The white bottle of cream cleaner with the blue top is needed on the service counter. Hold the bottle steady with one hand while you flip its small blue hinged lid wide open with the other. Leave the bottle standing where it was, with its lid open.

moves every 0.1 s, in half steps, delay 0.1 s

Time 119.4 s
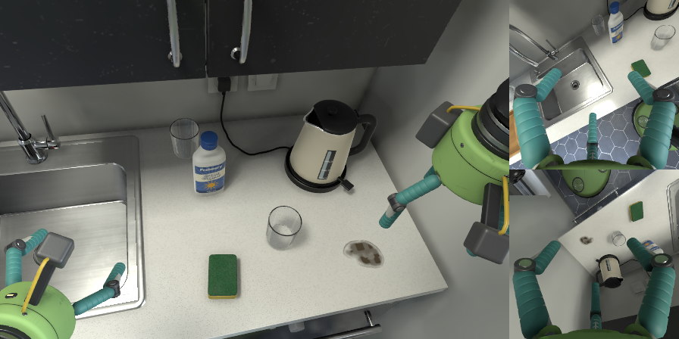C553 R560589303500600500402500480102e608568267 L453615294502562578600491504102e425626204

hold
R494512508501504506500 L499522507499502494500
R483532519499512514500e530512523 L501556518498506486500
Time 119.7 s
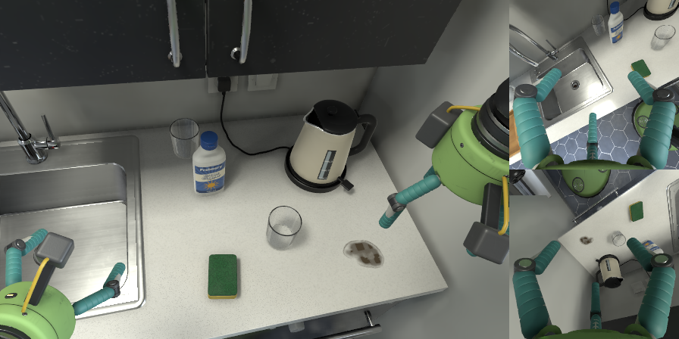C553 R560589303500600500402500480102e608568267 L453615294502562578600491504102e425626204

R470552532500520523500e548522539 L503590532497510478500e476650606
R460568545500526530500e558532555 L506612555495512471500e488664610
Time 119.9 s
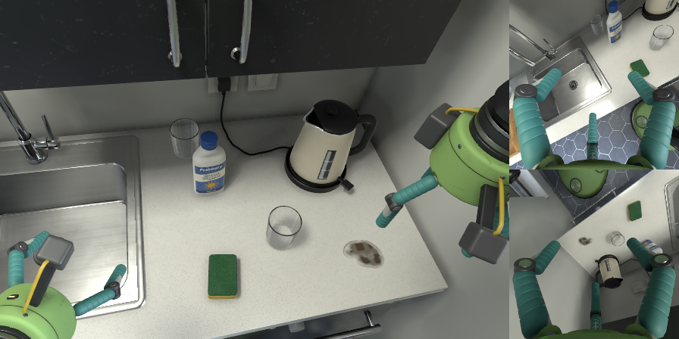C553 R559591303497600500402497482102e609568267 L453619294505562578599488503102e423629207

R453574555499530534500e562540563 L511620577493512467500e505642585
R450576555499532537500e563546566 L518614595491512465500e511604561
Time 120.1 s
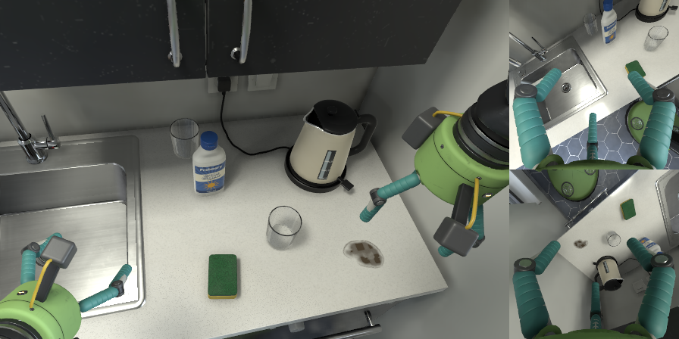C553 R556596307489599501401490489102e613570271 L454627299513562577598481499102e421642216

R450572552499532540500e559552568 L526598606494514465500e512570553
R447570552501532541500e552550560 L532580618494514465500e513548565
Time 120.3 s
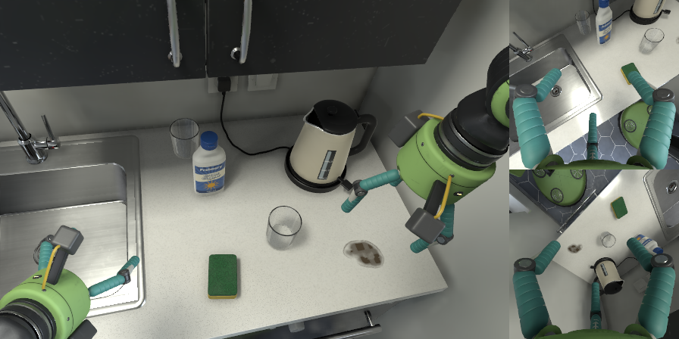C553 R552602311480598502402480497102e618573276 L455635306521562575596472497102e422652222

R444570556501532541500 L537566629494514465500e520544592
R439568559499532540500 L539552639494514465500
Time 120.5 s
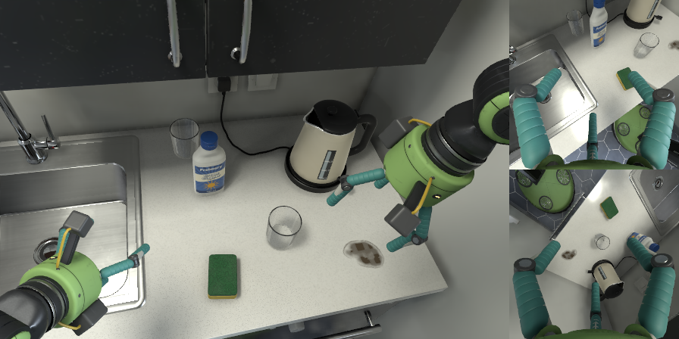C553 R549607315471596504405470505102e622577281 L457642314529561573593463494102e423656225

R438566561499532540500 L543540644494514465500
R438564561501532538500 L546530647494514465500
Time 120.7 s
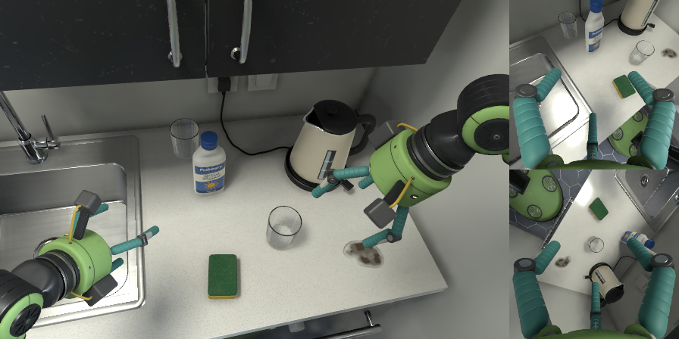C553 R544613319462592507409461513102e625580284 L460646324538560571589454491102e425660233

R438562561501534538500 L547520648496514466500
R437558562501534538500 L550512648497514465500
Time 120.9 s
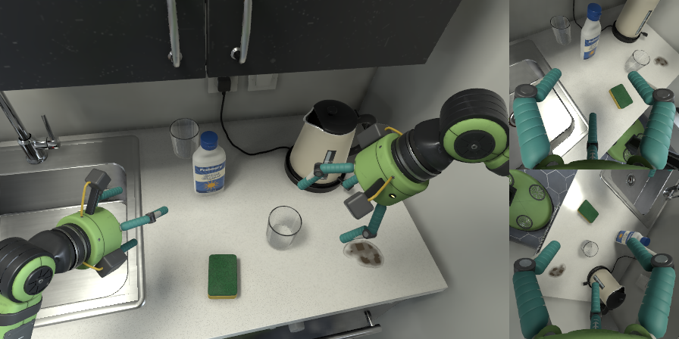C553 R539617324454588510414453520102e626582286 L463648335546557568584446489102e428663243

R434556563501534538500 L549506649497514465500
R431554566501532538500 L549502649495514464500
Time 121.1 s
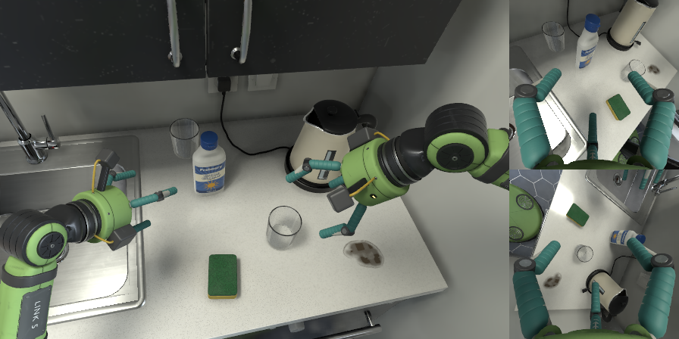C553 R535622328447583514421445527102e627584288 L467649346553553566578439486102e432664253

R433550564501532538500e483512522 L547498648494514465500
R435546561501530538500e475506519 L545494638496512466500
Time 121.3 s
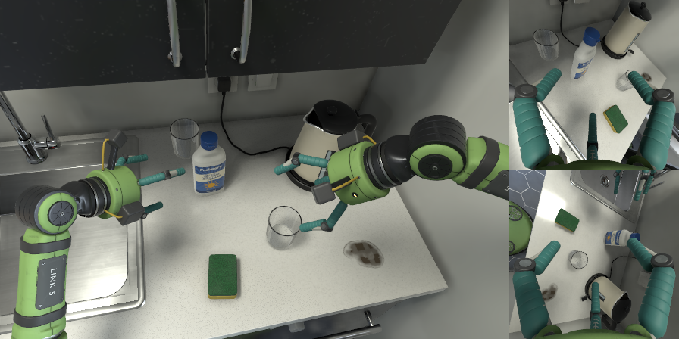C553 R529626333440578519430438534102e626585290 L470649357561549562571432484102e438664263

R439540556500528536500 L542490629496512469500
R454530543502522527500 L534490597497508478500
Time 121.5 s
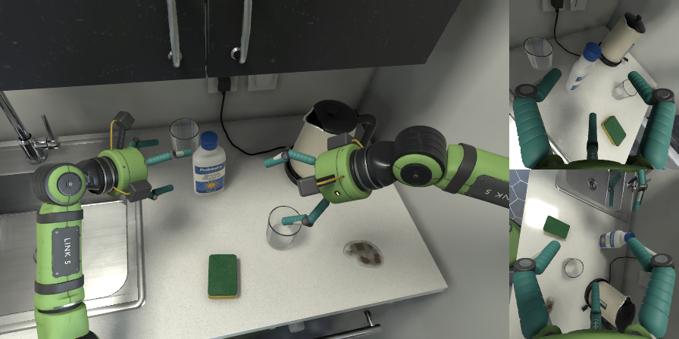C553 R524629338435572524439431539102e625586292 L474649368567545559564425483102e445660272

R471518528 L522492560
hold
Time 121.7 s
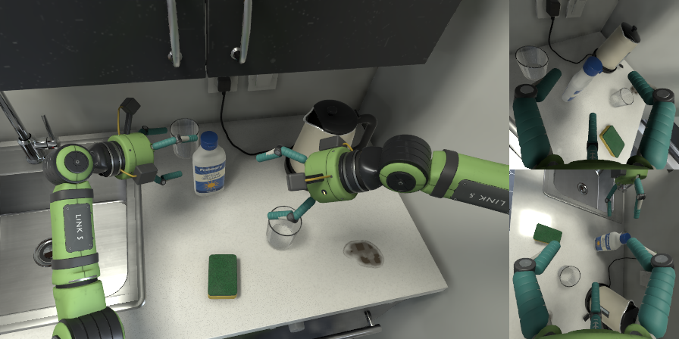C553 R521632341431567528446427542102e622586293 L477649375572541557559421482102e451655280

R495502504
hold
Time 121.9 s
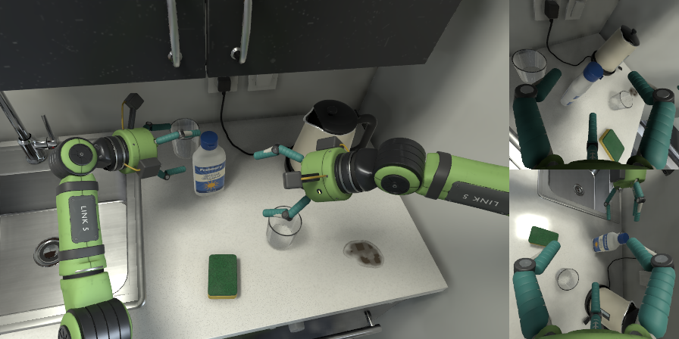C553 R520632342430565529448426543102e621586293 L478649377572540556558420482102e454652283

hold
R480508520500508510500 L508540509502498497500
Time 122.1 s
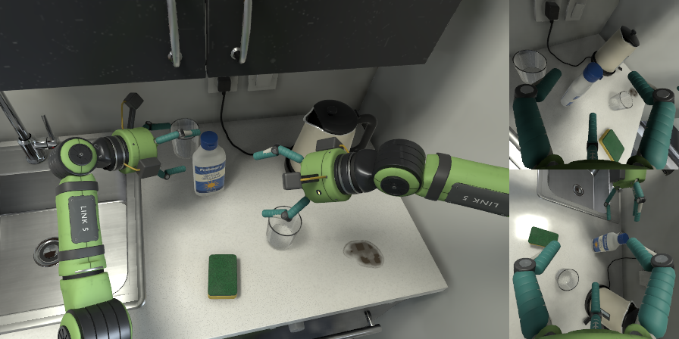C553 R520632342430565530449426543102e621586293 L477648377572540557558420482102e454652283

R458516538500518520500 L521582516505498494500
R439526556500526530500 L531620522506496492500
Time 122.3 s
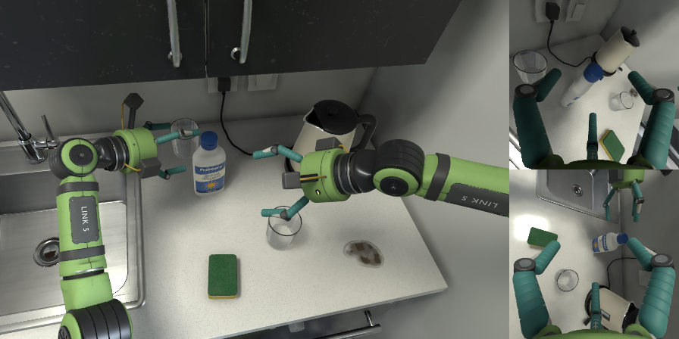C553 R519632343430564531451425543102e621586293 L478650378572539557558420482102e454652283

R428528563499530534500 L540632526506496492500
R427528565500530536500 L548632529505496494500
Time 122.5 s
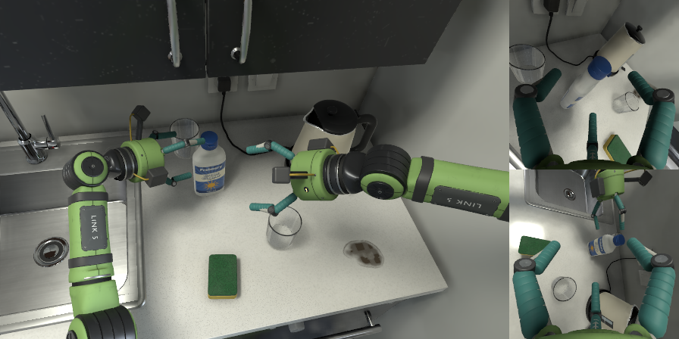C553 R514634347427559535459422547102e617585294 L480659379572537558556419481102e455658282

R428526563500530536500 L558624532
R431526563502530537500 L562602531
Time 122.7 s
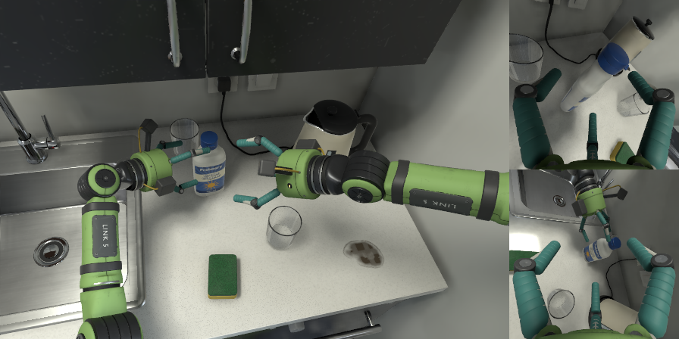C553 R508637352425552541470419550102e610584294 L484669382573535559555419480102e457664281

R430524565502530537500e372504495 L556580528
R429526566502532537500e384524509 L541552522
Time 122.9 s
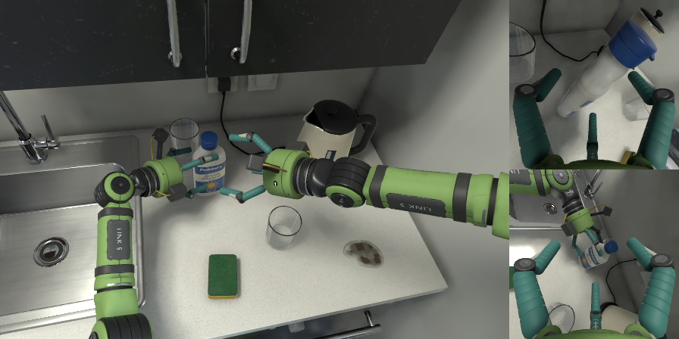C553 R503639356424546546482417552102e601583294 L489677384573534560554418480102e460667282

R430526567502532537500e400542521 L528534516500500500460
R432528569502534537500e405556528 L518518509500500500460
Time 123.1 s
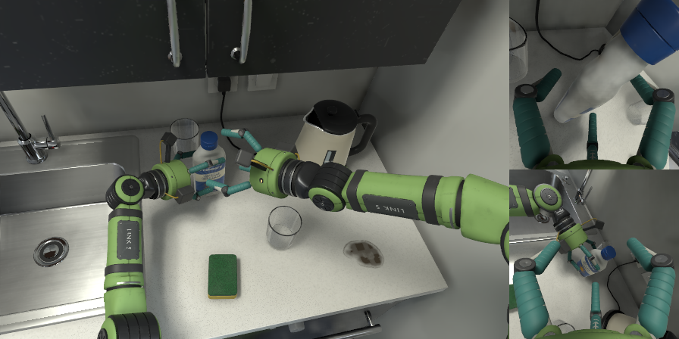C553 R498641361424538552493415553102e592584294 L492681386573534560554418480102e463669283

R435526564502532534500e414562527 L511508506500500500460
R453520547502524527500 L505504504500500500460
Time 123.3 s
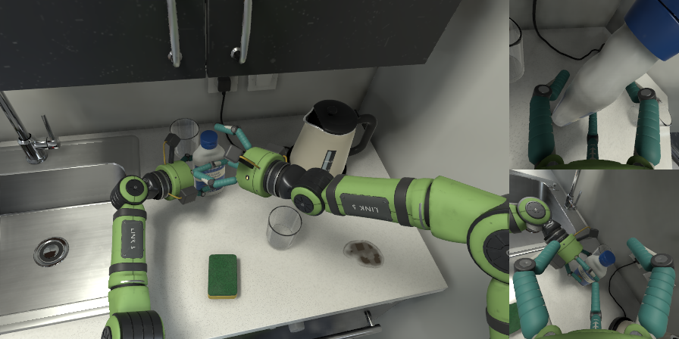C553 R493643366425531558506415553102e585587296 L493682386573534560554418480075e465669284

R471514528 L502504501500500500490
L502506501498500499490
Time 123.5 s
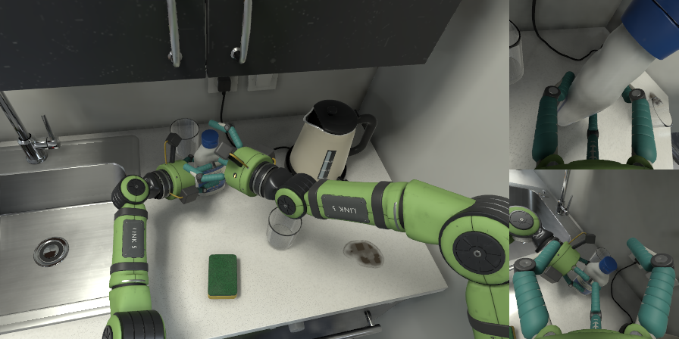C553 R489644370427526563515416552102e579592298 L493682387573534560555419479069e465668284

L500506500498500499490
R499500504 L500506500498500499490
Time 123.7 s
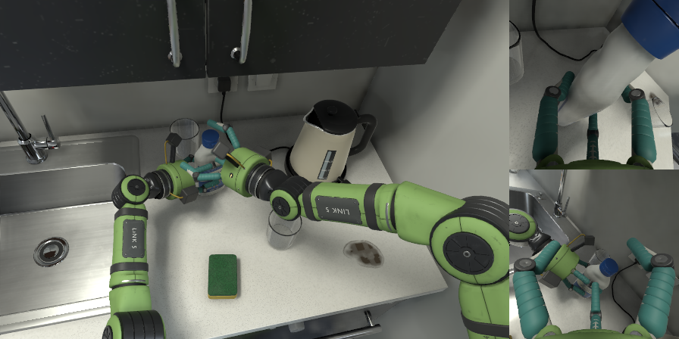C553 R488645370427524564518416551102e577594299 L493682387573534560555419479068e465669284

hold
hold
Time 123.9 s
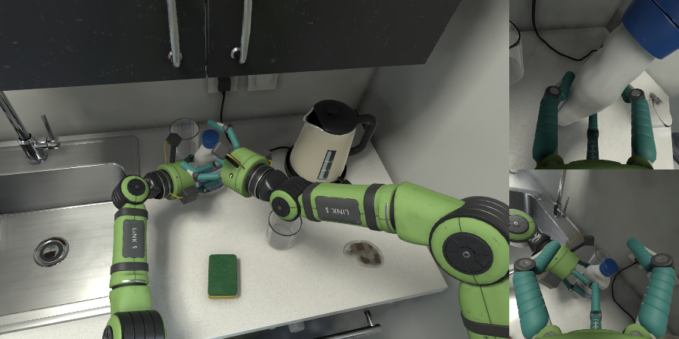C553 R488645371427524565518416551102e577594299 L493682387573534560555419479068e465669284

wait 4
R499502504
hold
hold
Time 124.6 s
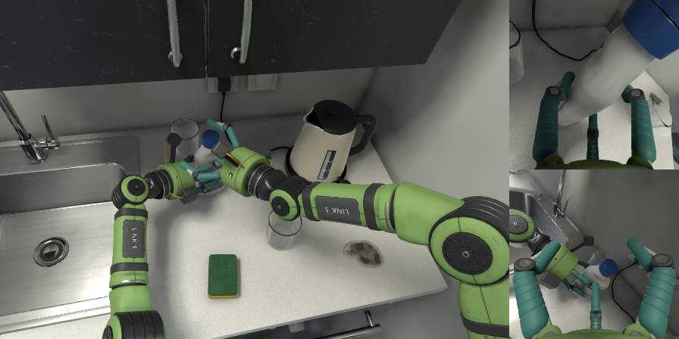C553 R488645371427524565518416551102e577594299 L493682387573534560555419479068e465669284

hold
hold
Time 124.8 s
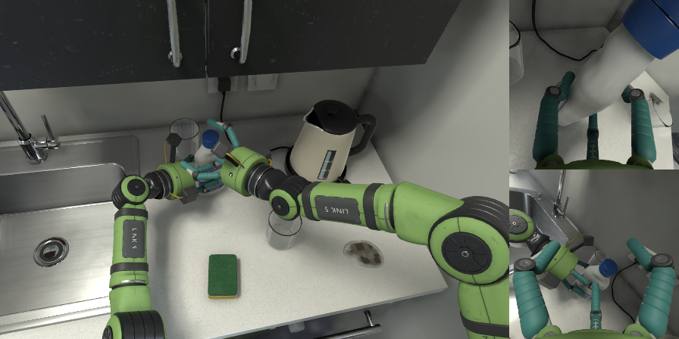C553 R488645371427524565518416551102e577594299 L493682387573534560555419479068e465669284

R494510524e503522520
R489518544e506544538
R484520553e505554542
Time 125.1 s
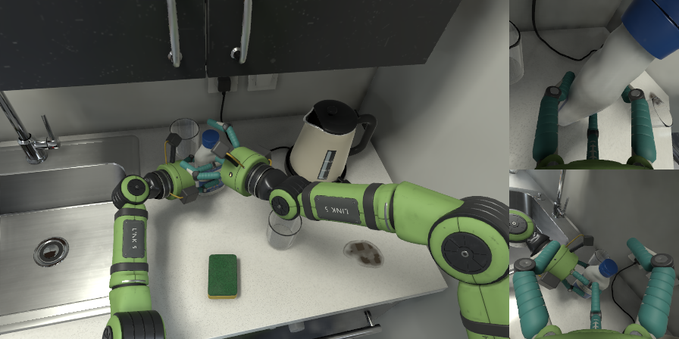C553 R488645371427524565518416551102e577594299 L493682387573534560555419479068e465669284

R485514549e503548535
R490502530e503530520
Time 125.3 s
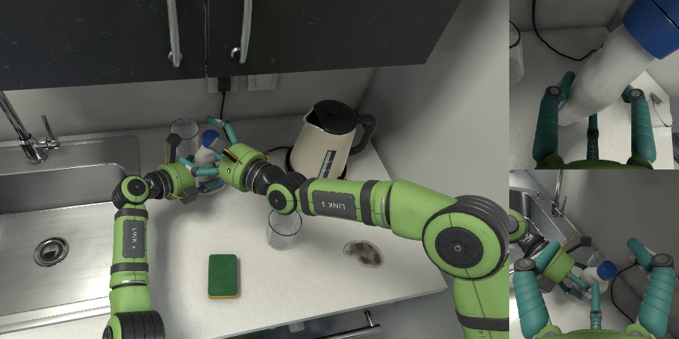C553 R487646375427524565518416551102e577599303 L493682387572534560555419479068e465668284

R493490515e505512509
R497476508e509498502
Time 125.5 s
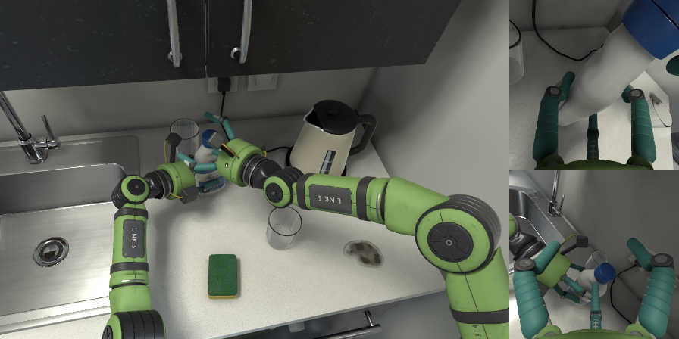C553 R486647378427524565518416551102e577602305 L493682387573534560555419480068e465668284

R499468504e508490496
R503468510e508490496
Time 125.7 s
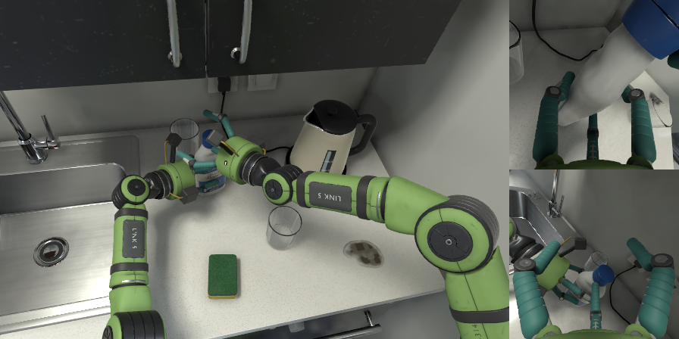C553 R485646379427524564518416551102e578602305 L493682387572534560555419479068e465668284

R502466517e504494498
R496470528e494506501
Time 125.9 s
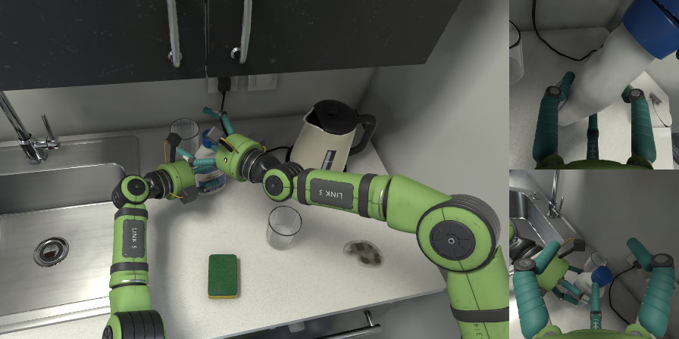C553 R485644379427524564518416551102e578601305 L493682387573534560555419480068e465668284

R482476537e479520504
R470478545e465532506
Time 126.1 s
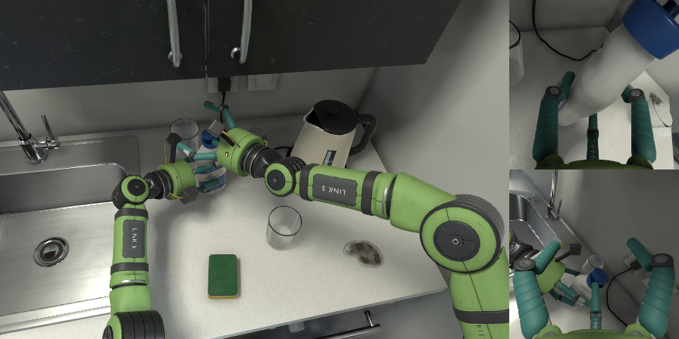C553 R486641380427524565518416551102e578601305 L494682387572534560555419479068e465668284

R463482547e458542505
R465484549
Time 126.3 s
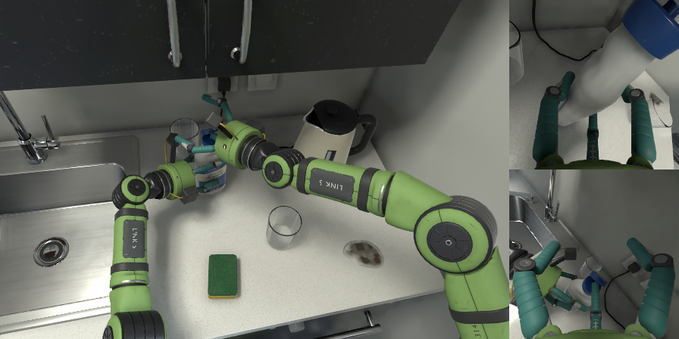C553 R484639384427524565518416551102e576603305 L494682387572534560555419479068e465669284

R471490551
R476500547
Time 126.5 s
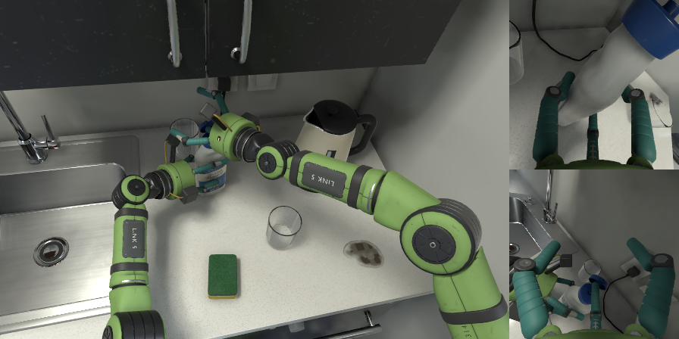C553 R481638387427524564518416551102e573606306 L493682387572534560555419479068e465669284

R484510541
R491514528
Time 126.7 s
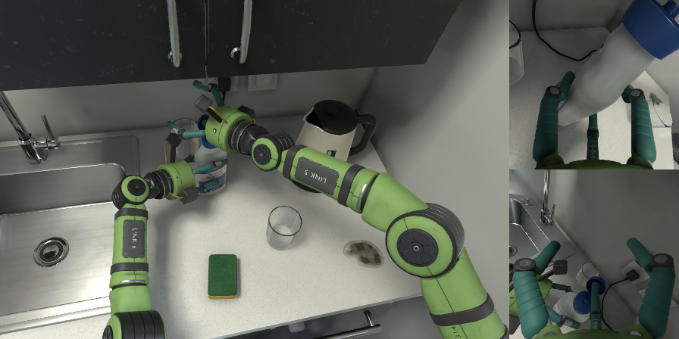C553 R479637391427524564518416551102e570611306 L494682387572534560555419479068e465669284

hold
hold
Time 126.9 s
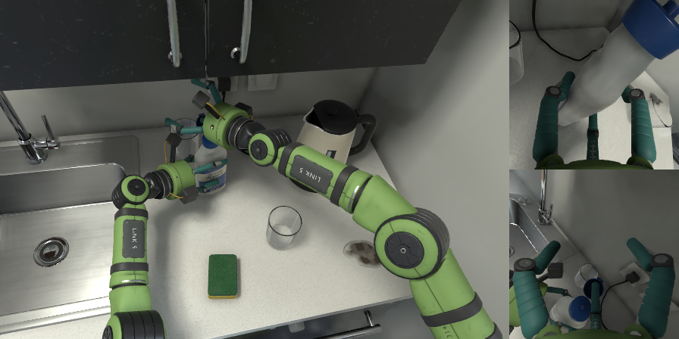C553 R478638393427524564518416551102e568615307 L493682387572534560555419479068e465669284

hold
hold
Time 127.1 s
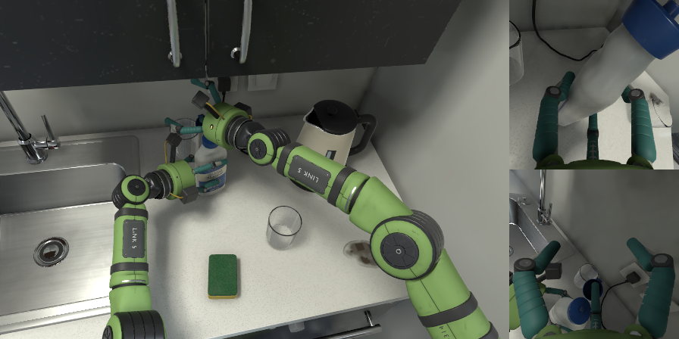C553 R478639394427524564518416551102e567617307 L493682387572534560555419479068e465669284

hold
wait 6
Re505502504
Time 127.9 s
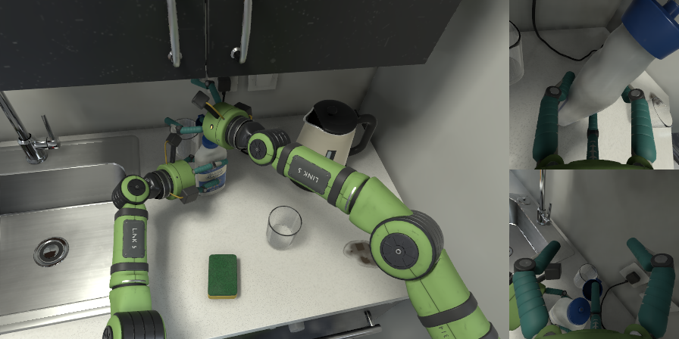C553 R478638394427524565518416551102e567617307 L494682387572534560555419479068e465669284

hold
Re506506505
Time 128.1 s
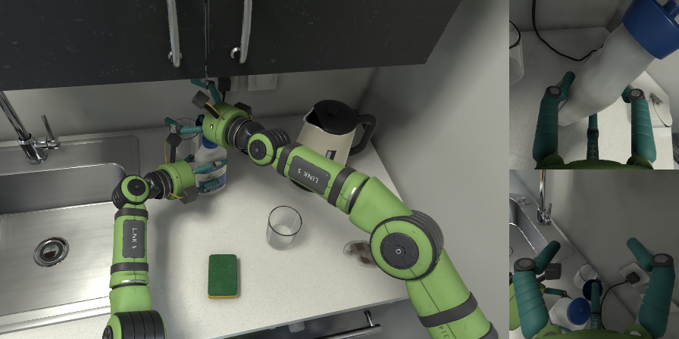C553 R478638394427524565518416551102e567617307 L494682387572534560555419479068e465669284

hold
Re506506505
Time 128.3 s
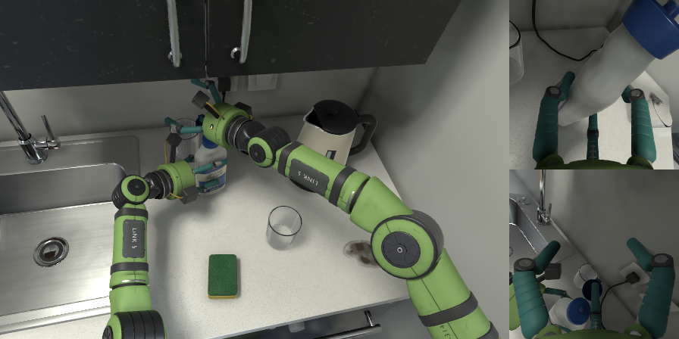C553 R478638394427524564518416551102e568617308 L494682387572534560555419479068e465668284

hold
Re508508506
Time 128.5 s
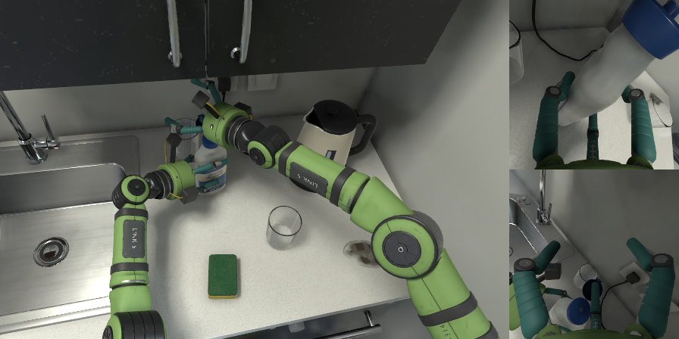C553 R478638394427524565518416551102e568618308 L494682387572534560555419479068e465669284

Re509510507
Re511514509
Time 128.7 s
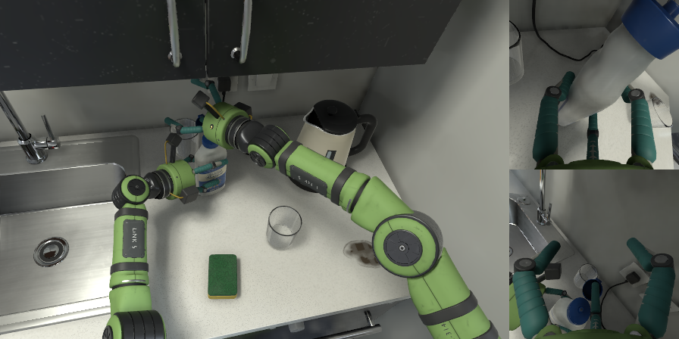C553 R478638394427524564518416551102e569618308 L494682387572534560555419479068e465668284

Re511516511
Re513520513
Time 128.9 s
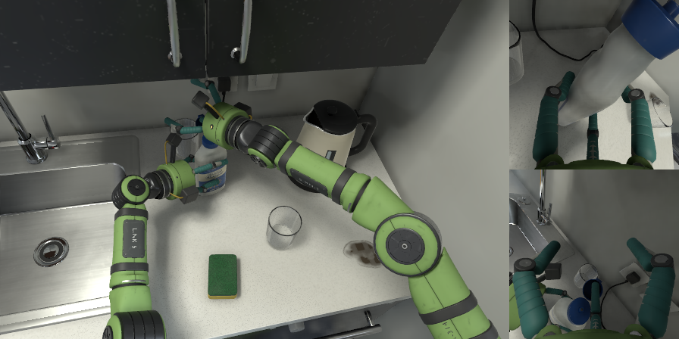C553 R478638394427524564518416551102e569619309 L494682387572534560555419479068e465669284

Re515524514
Re515528514
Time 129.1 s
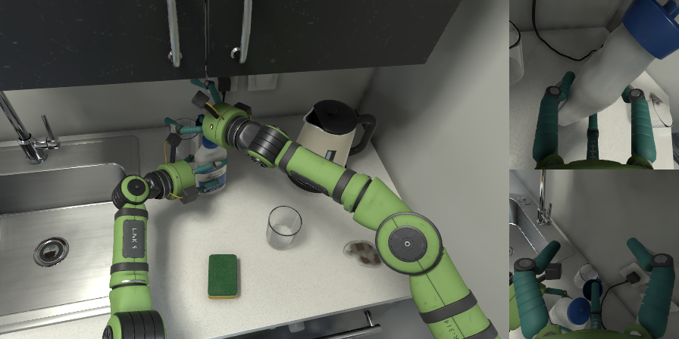C553 R478638394427524564518416551102e570620310 L494682387572534560555419479068e465669284

Re515532514
R499500502e512536514
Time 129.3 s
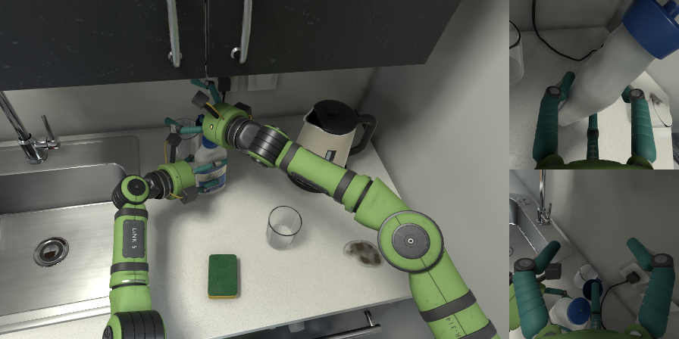C553 R478639394427524565518416551102e571622311 L494682387572534560555419479068e465668284

Re510538513
Re506540512
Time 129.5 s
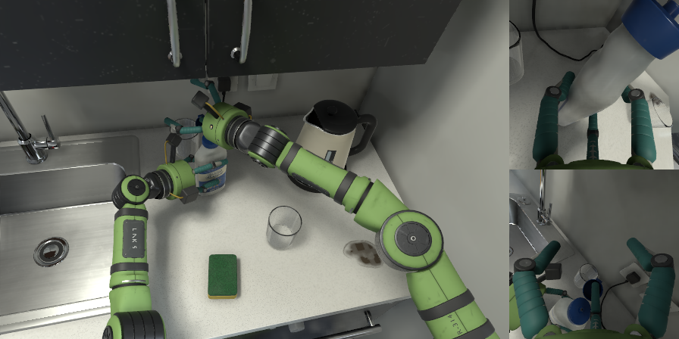C553 R478639394427524565518416551102e572624312 L494682387572534560555419479068e465669284

Re503542510
R503500500e507540511 L500506500498500499534
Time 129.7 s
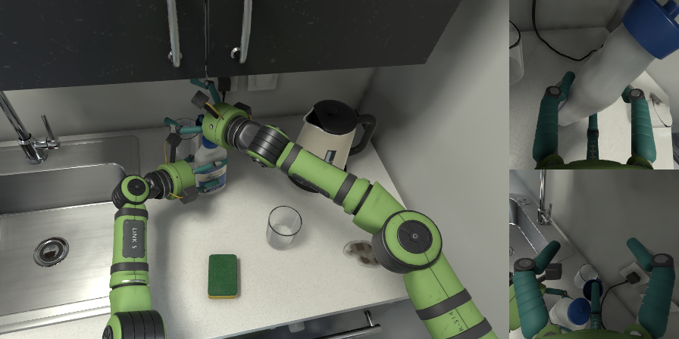C553 R478638394427524564518416551102e573627313 L494682387572534560555419479068e465668284

R521496486498500499500e544526519
R543490467497500498500
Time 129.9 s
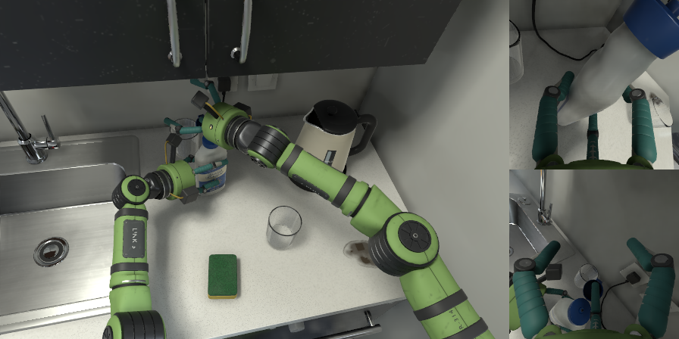C553 R478638394427524564518416551102e573630313 L493682387572534560555419480076e465669284

R566486445494500495500
R582486430492500491500 L500496497
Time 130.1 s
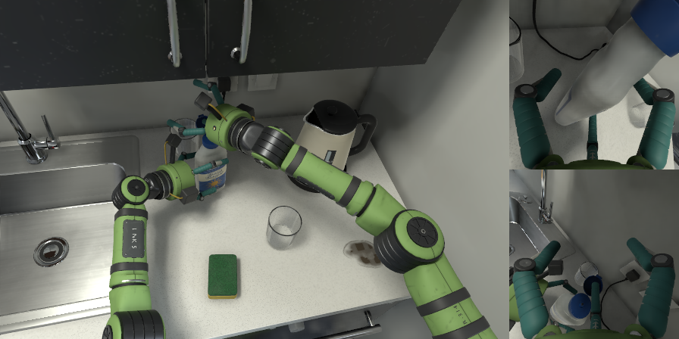C553 R480638392428525564517416552102e577632315 L493683387573534560554419480102e465669284

R591490419488500486500 L477486484
R594496414483500482500 L448476472
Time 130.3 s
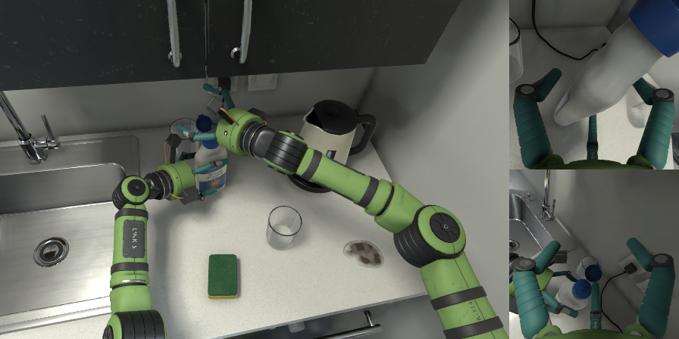C553 R487637387428528564516417554102e586631317 L494683387573534560554419480102e465669284

R597502411480500477500 L422468460498500503500e454502472
R598504406477500474500 L410460453495500506500
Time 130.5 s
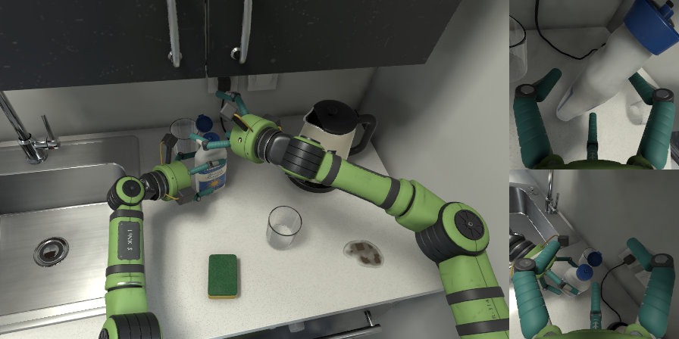C553 R494636381430533563512418556102e595629318 L490681385573534560555419480102e463669283

R602506404475500473500 L408452452489500514500
R601506409475500473500 L410446453484500521500
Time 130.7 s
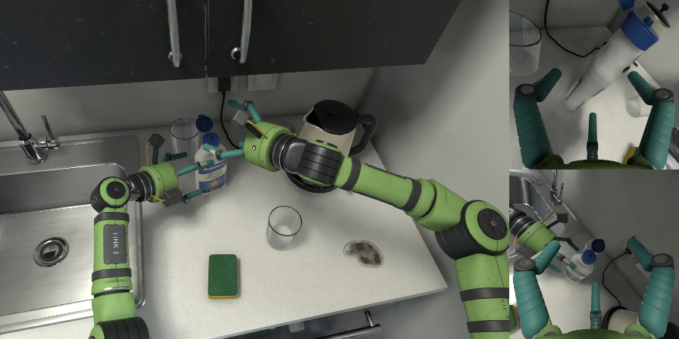C553 R501636374432541561508421561102e603627318 L483678381572536559556419481102e460669281

R578508429480498480500 L410442453478500528500
R547506455488498486500 L410440453473500532500
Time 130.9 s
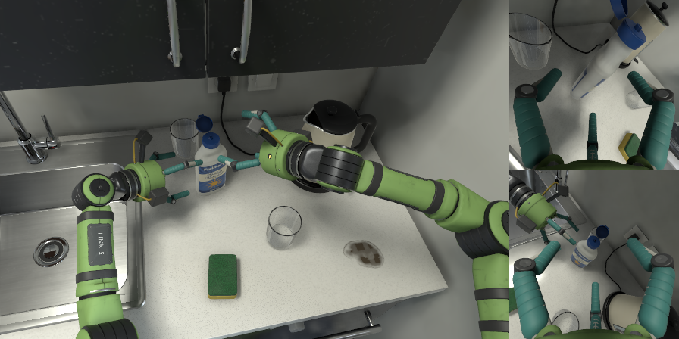C553 R509636367435548559503424565102e610624317 L476674378570542558560422484102e455667279

L410438453470500535500
L411440454470500535500
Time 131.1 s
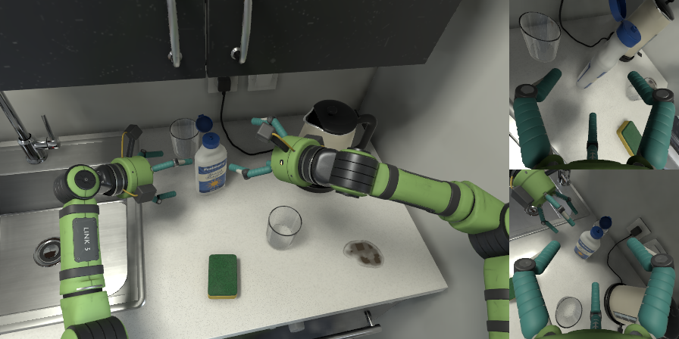C553 R512637364436552557500426567102e615622316 L470669374566551555566426489102e452661279

L431454465476500527500
L457470477
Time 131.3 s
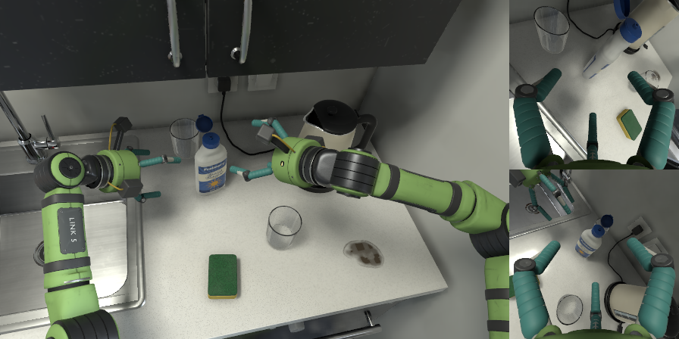C553 R512637363437553557499426568102e615622316 L463665371561561551573432495102e450654279

hold
hold
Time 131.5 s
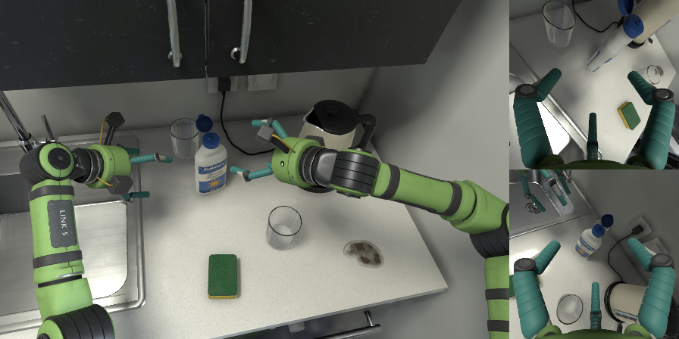C553 R513637363437553557499427568102e615622316 L460663369558566548576435497102e449649279

R500502500
hold
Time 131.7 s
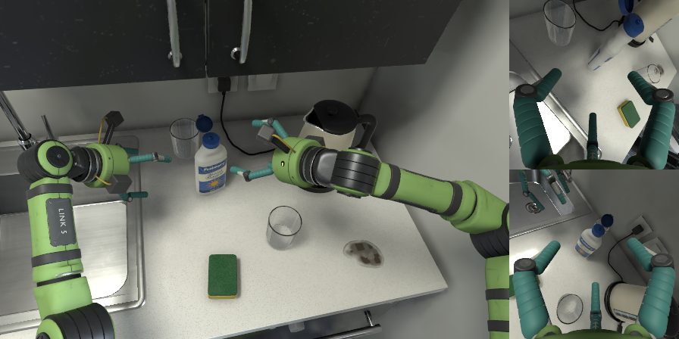C553 R513637363437553556499427568102e615622316 L460662369558566548576435498102e449648279

hold
hold
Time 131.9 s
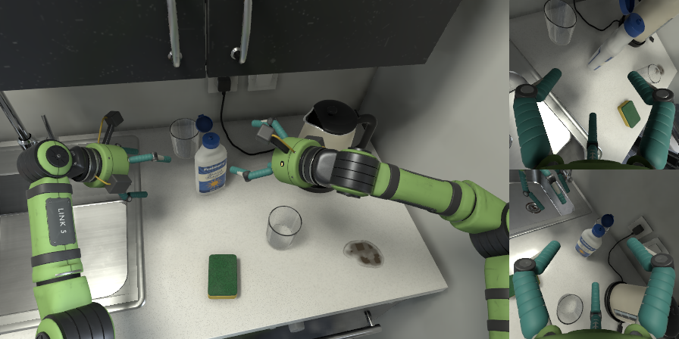C553 R513637363437553556499427568102e615622316 L459662369558566548576435498102e449648279

hold
hold
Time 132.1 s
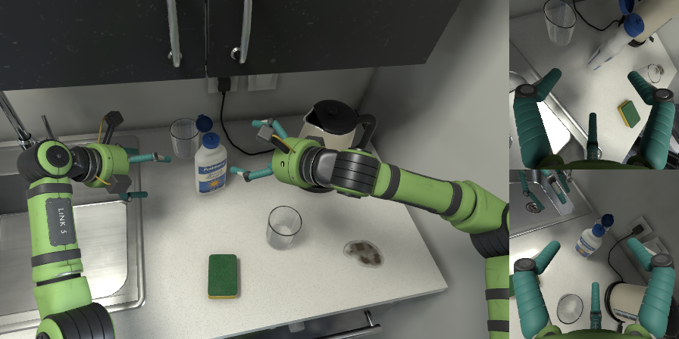C553 R513637363437553556499427568102e615622316 L460662369558566548576435498102e449648280

hold
hold
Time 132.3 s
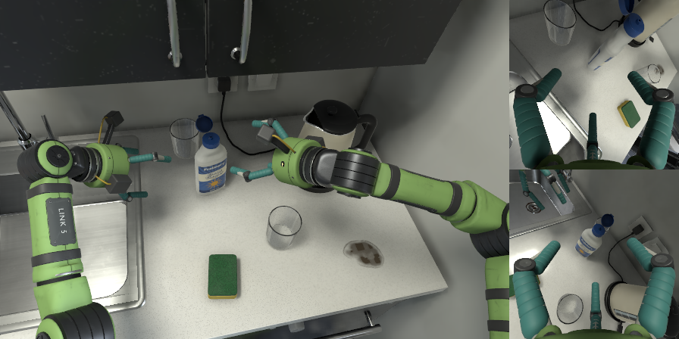C553 R513637363437553556499427568102e615622316 L460662369558566548576435498102e449648280

hold
hold
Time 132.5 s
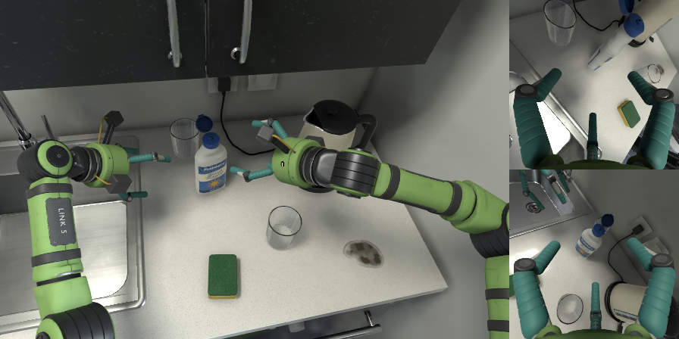C553 R513637363437553556499427568102e615622316 L460662369558566548576435498102e449648280

done
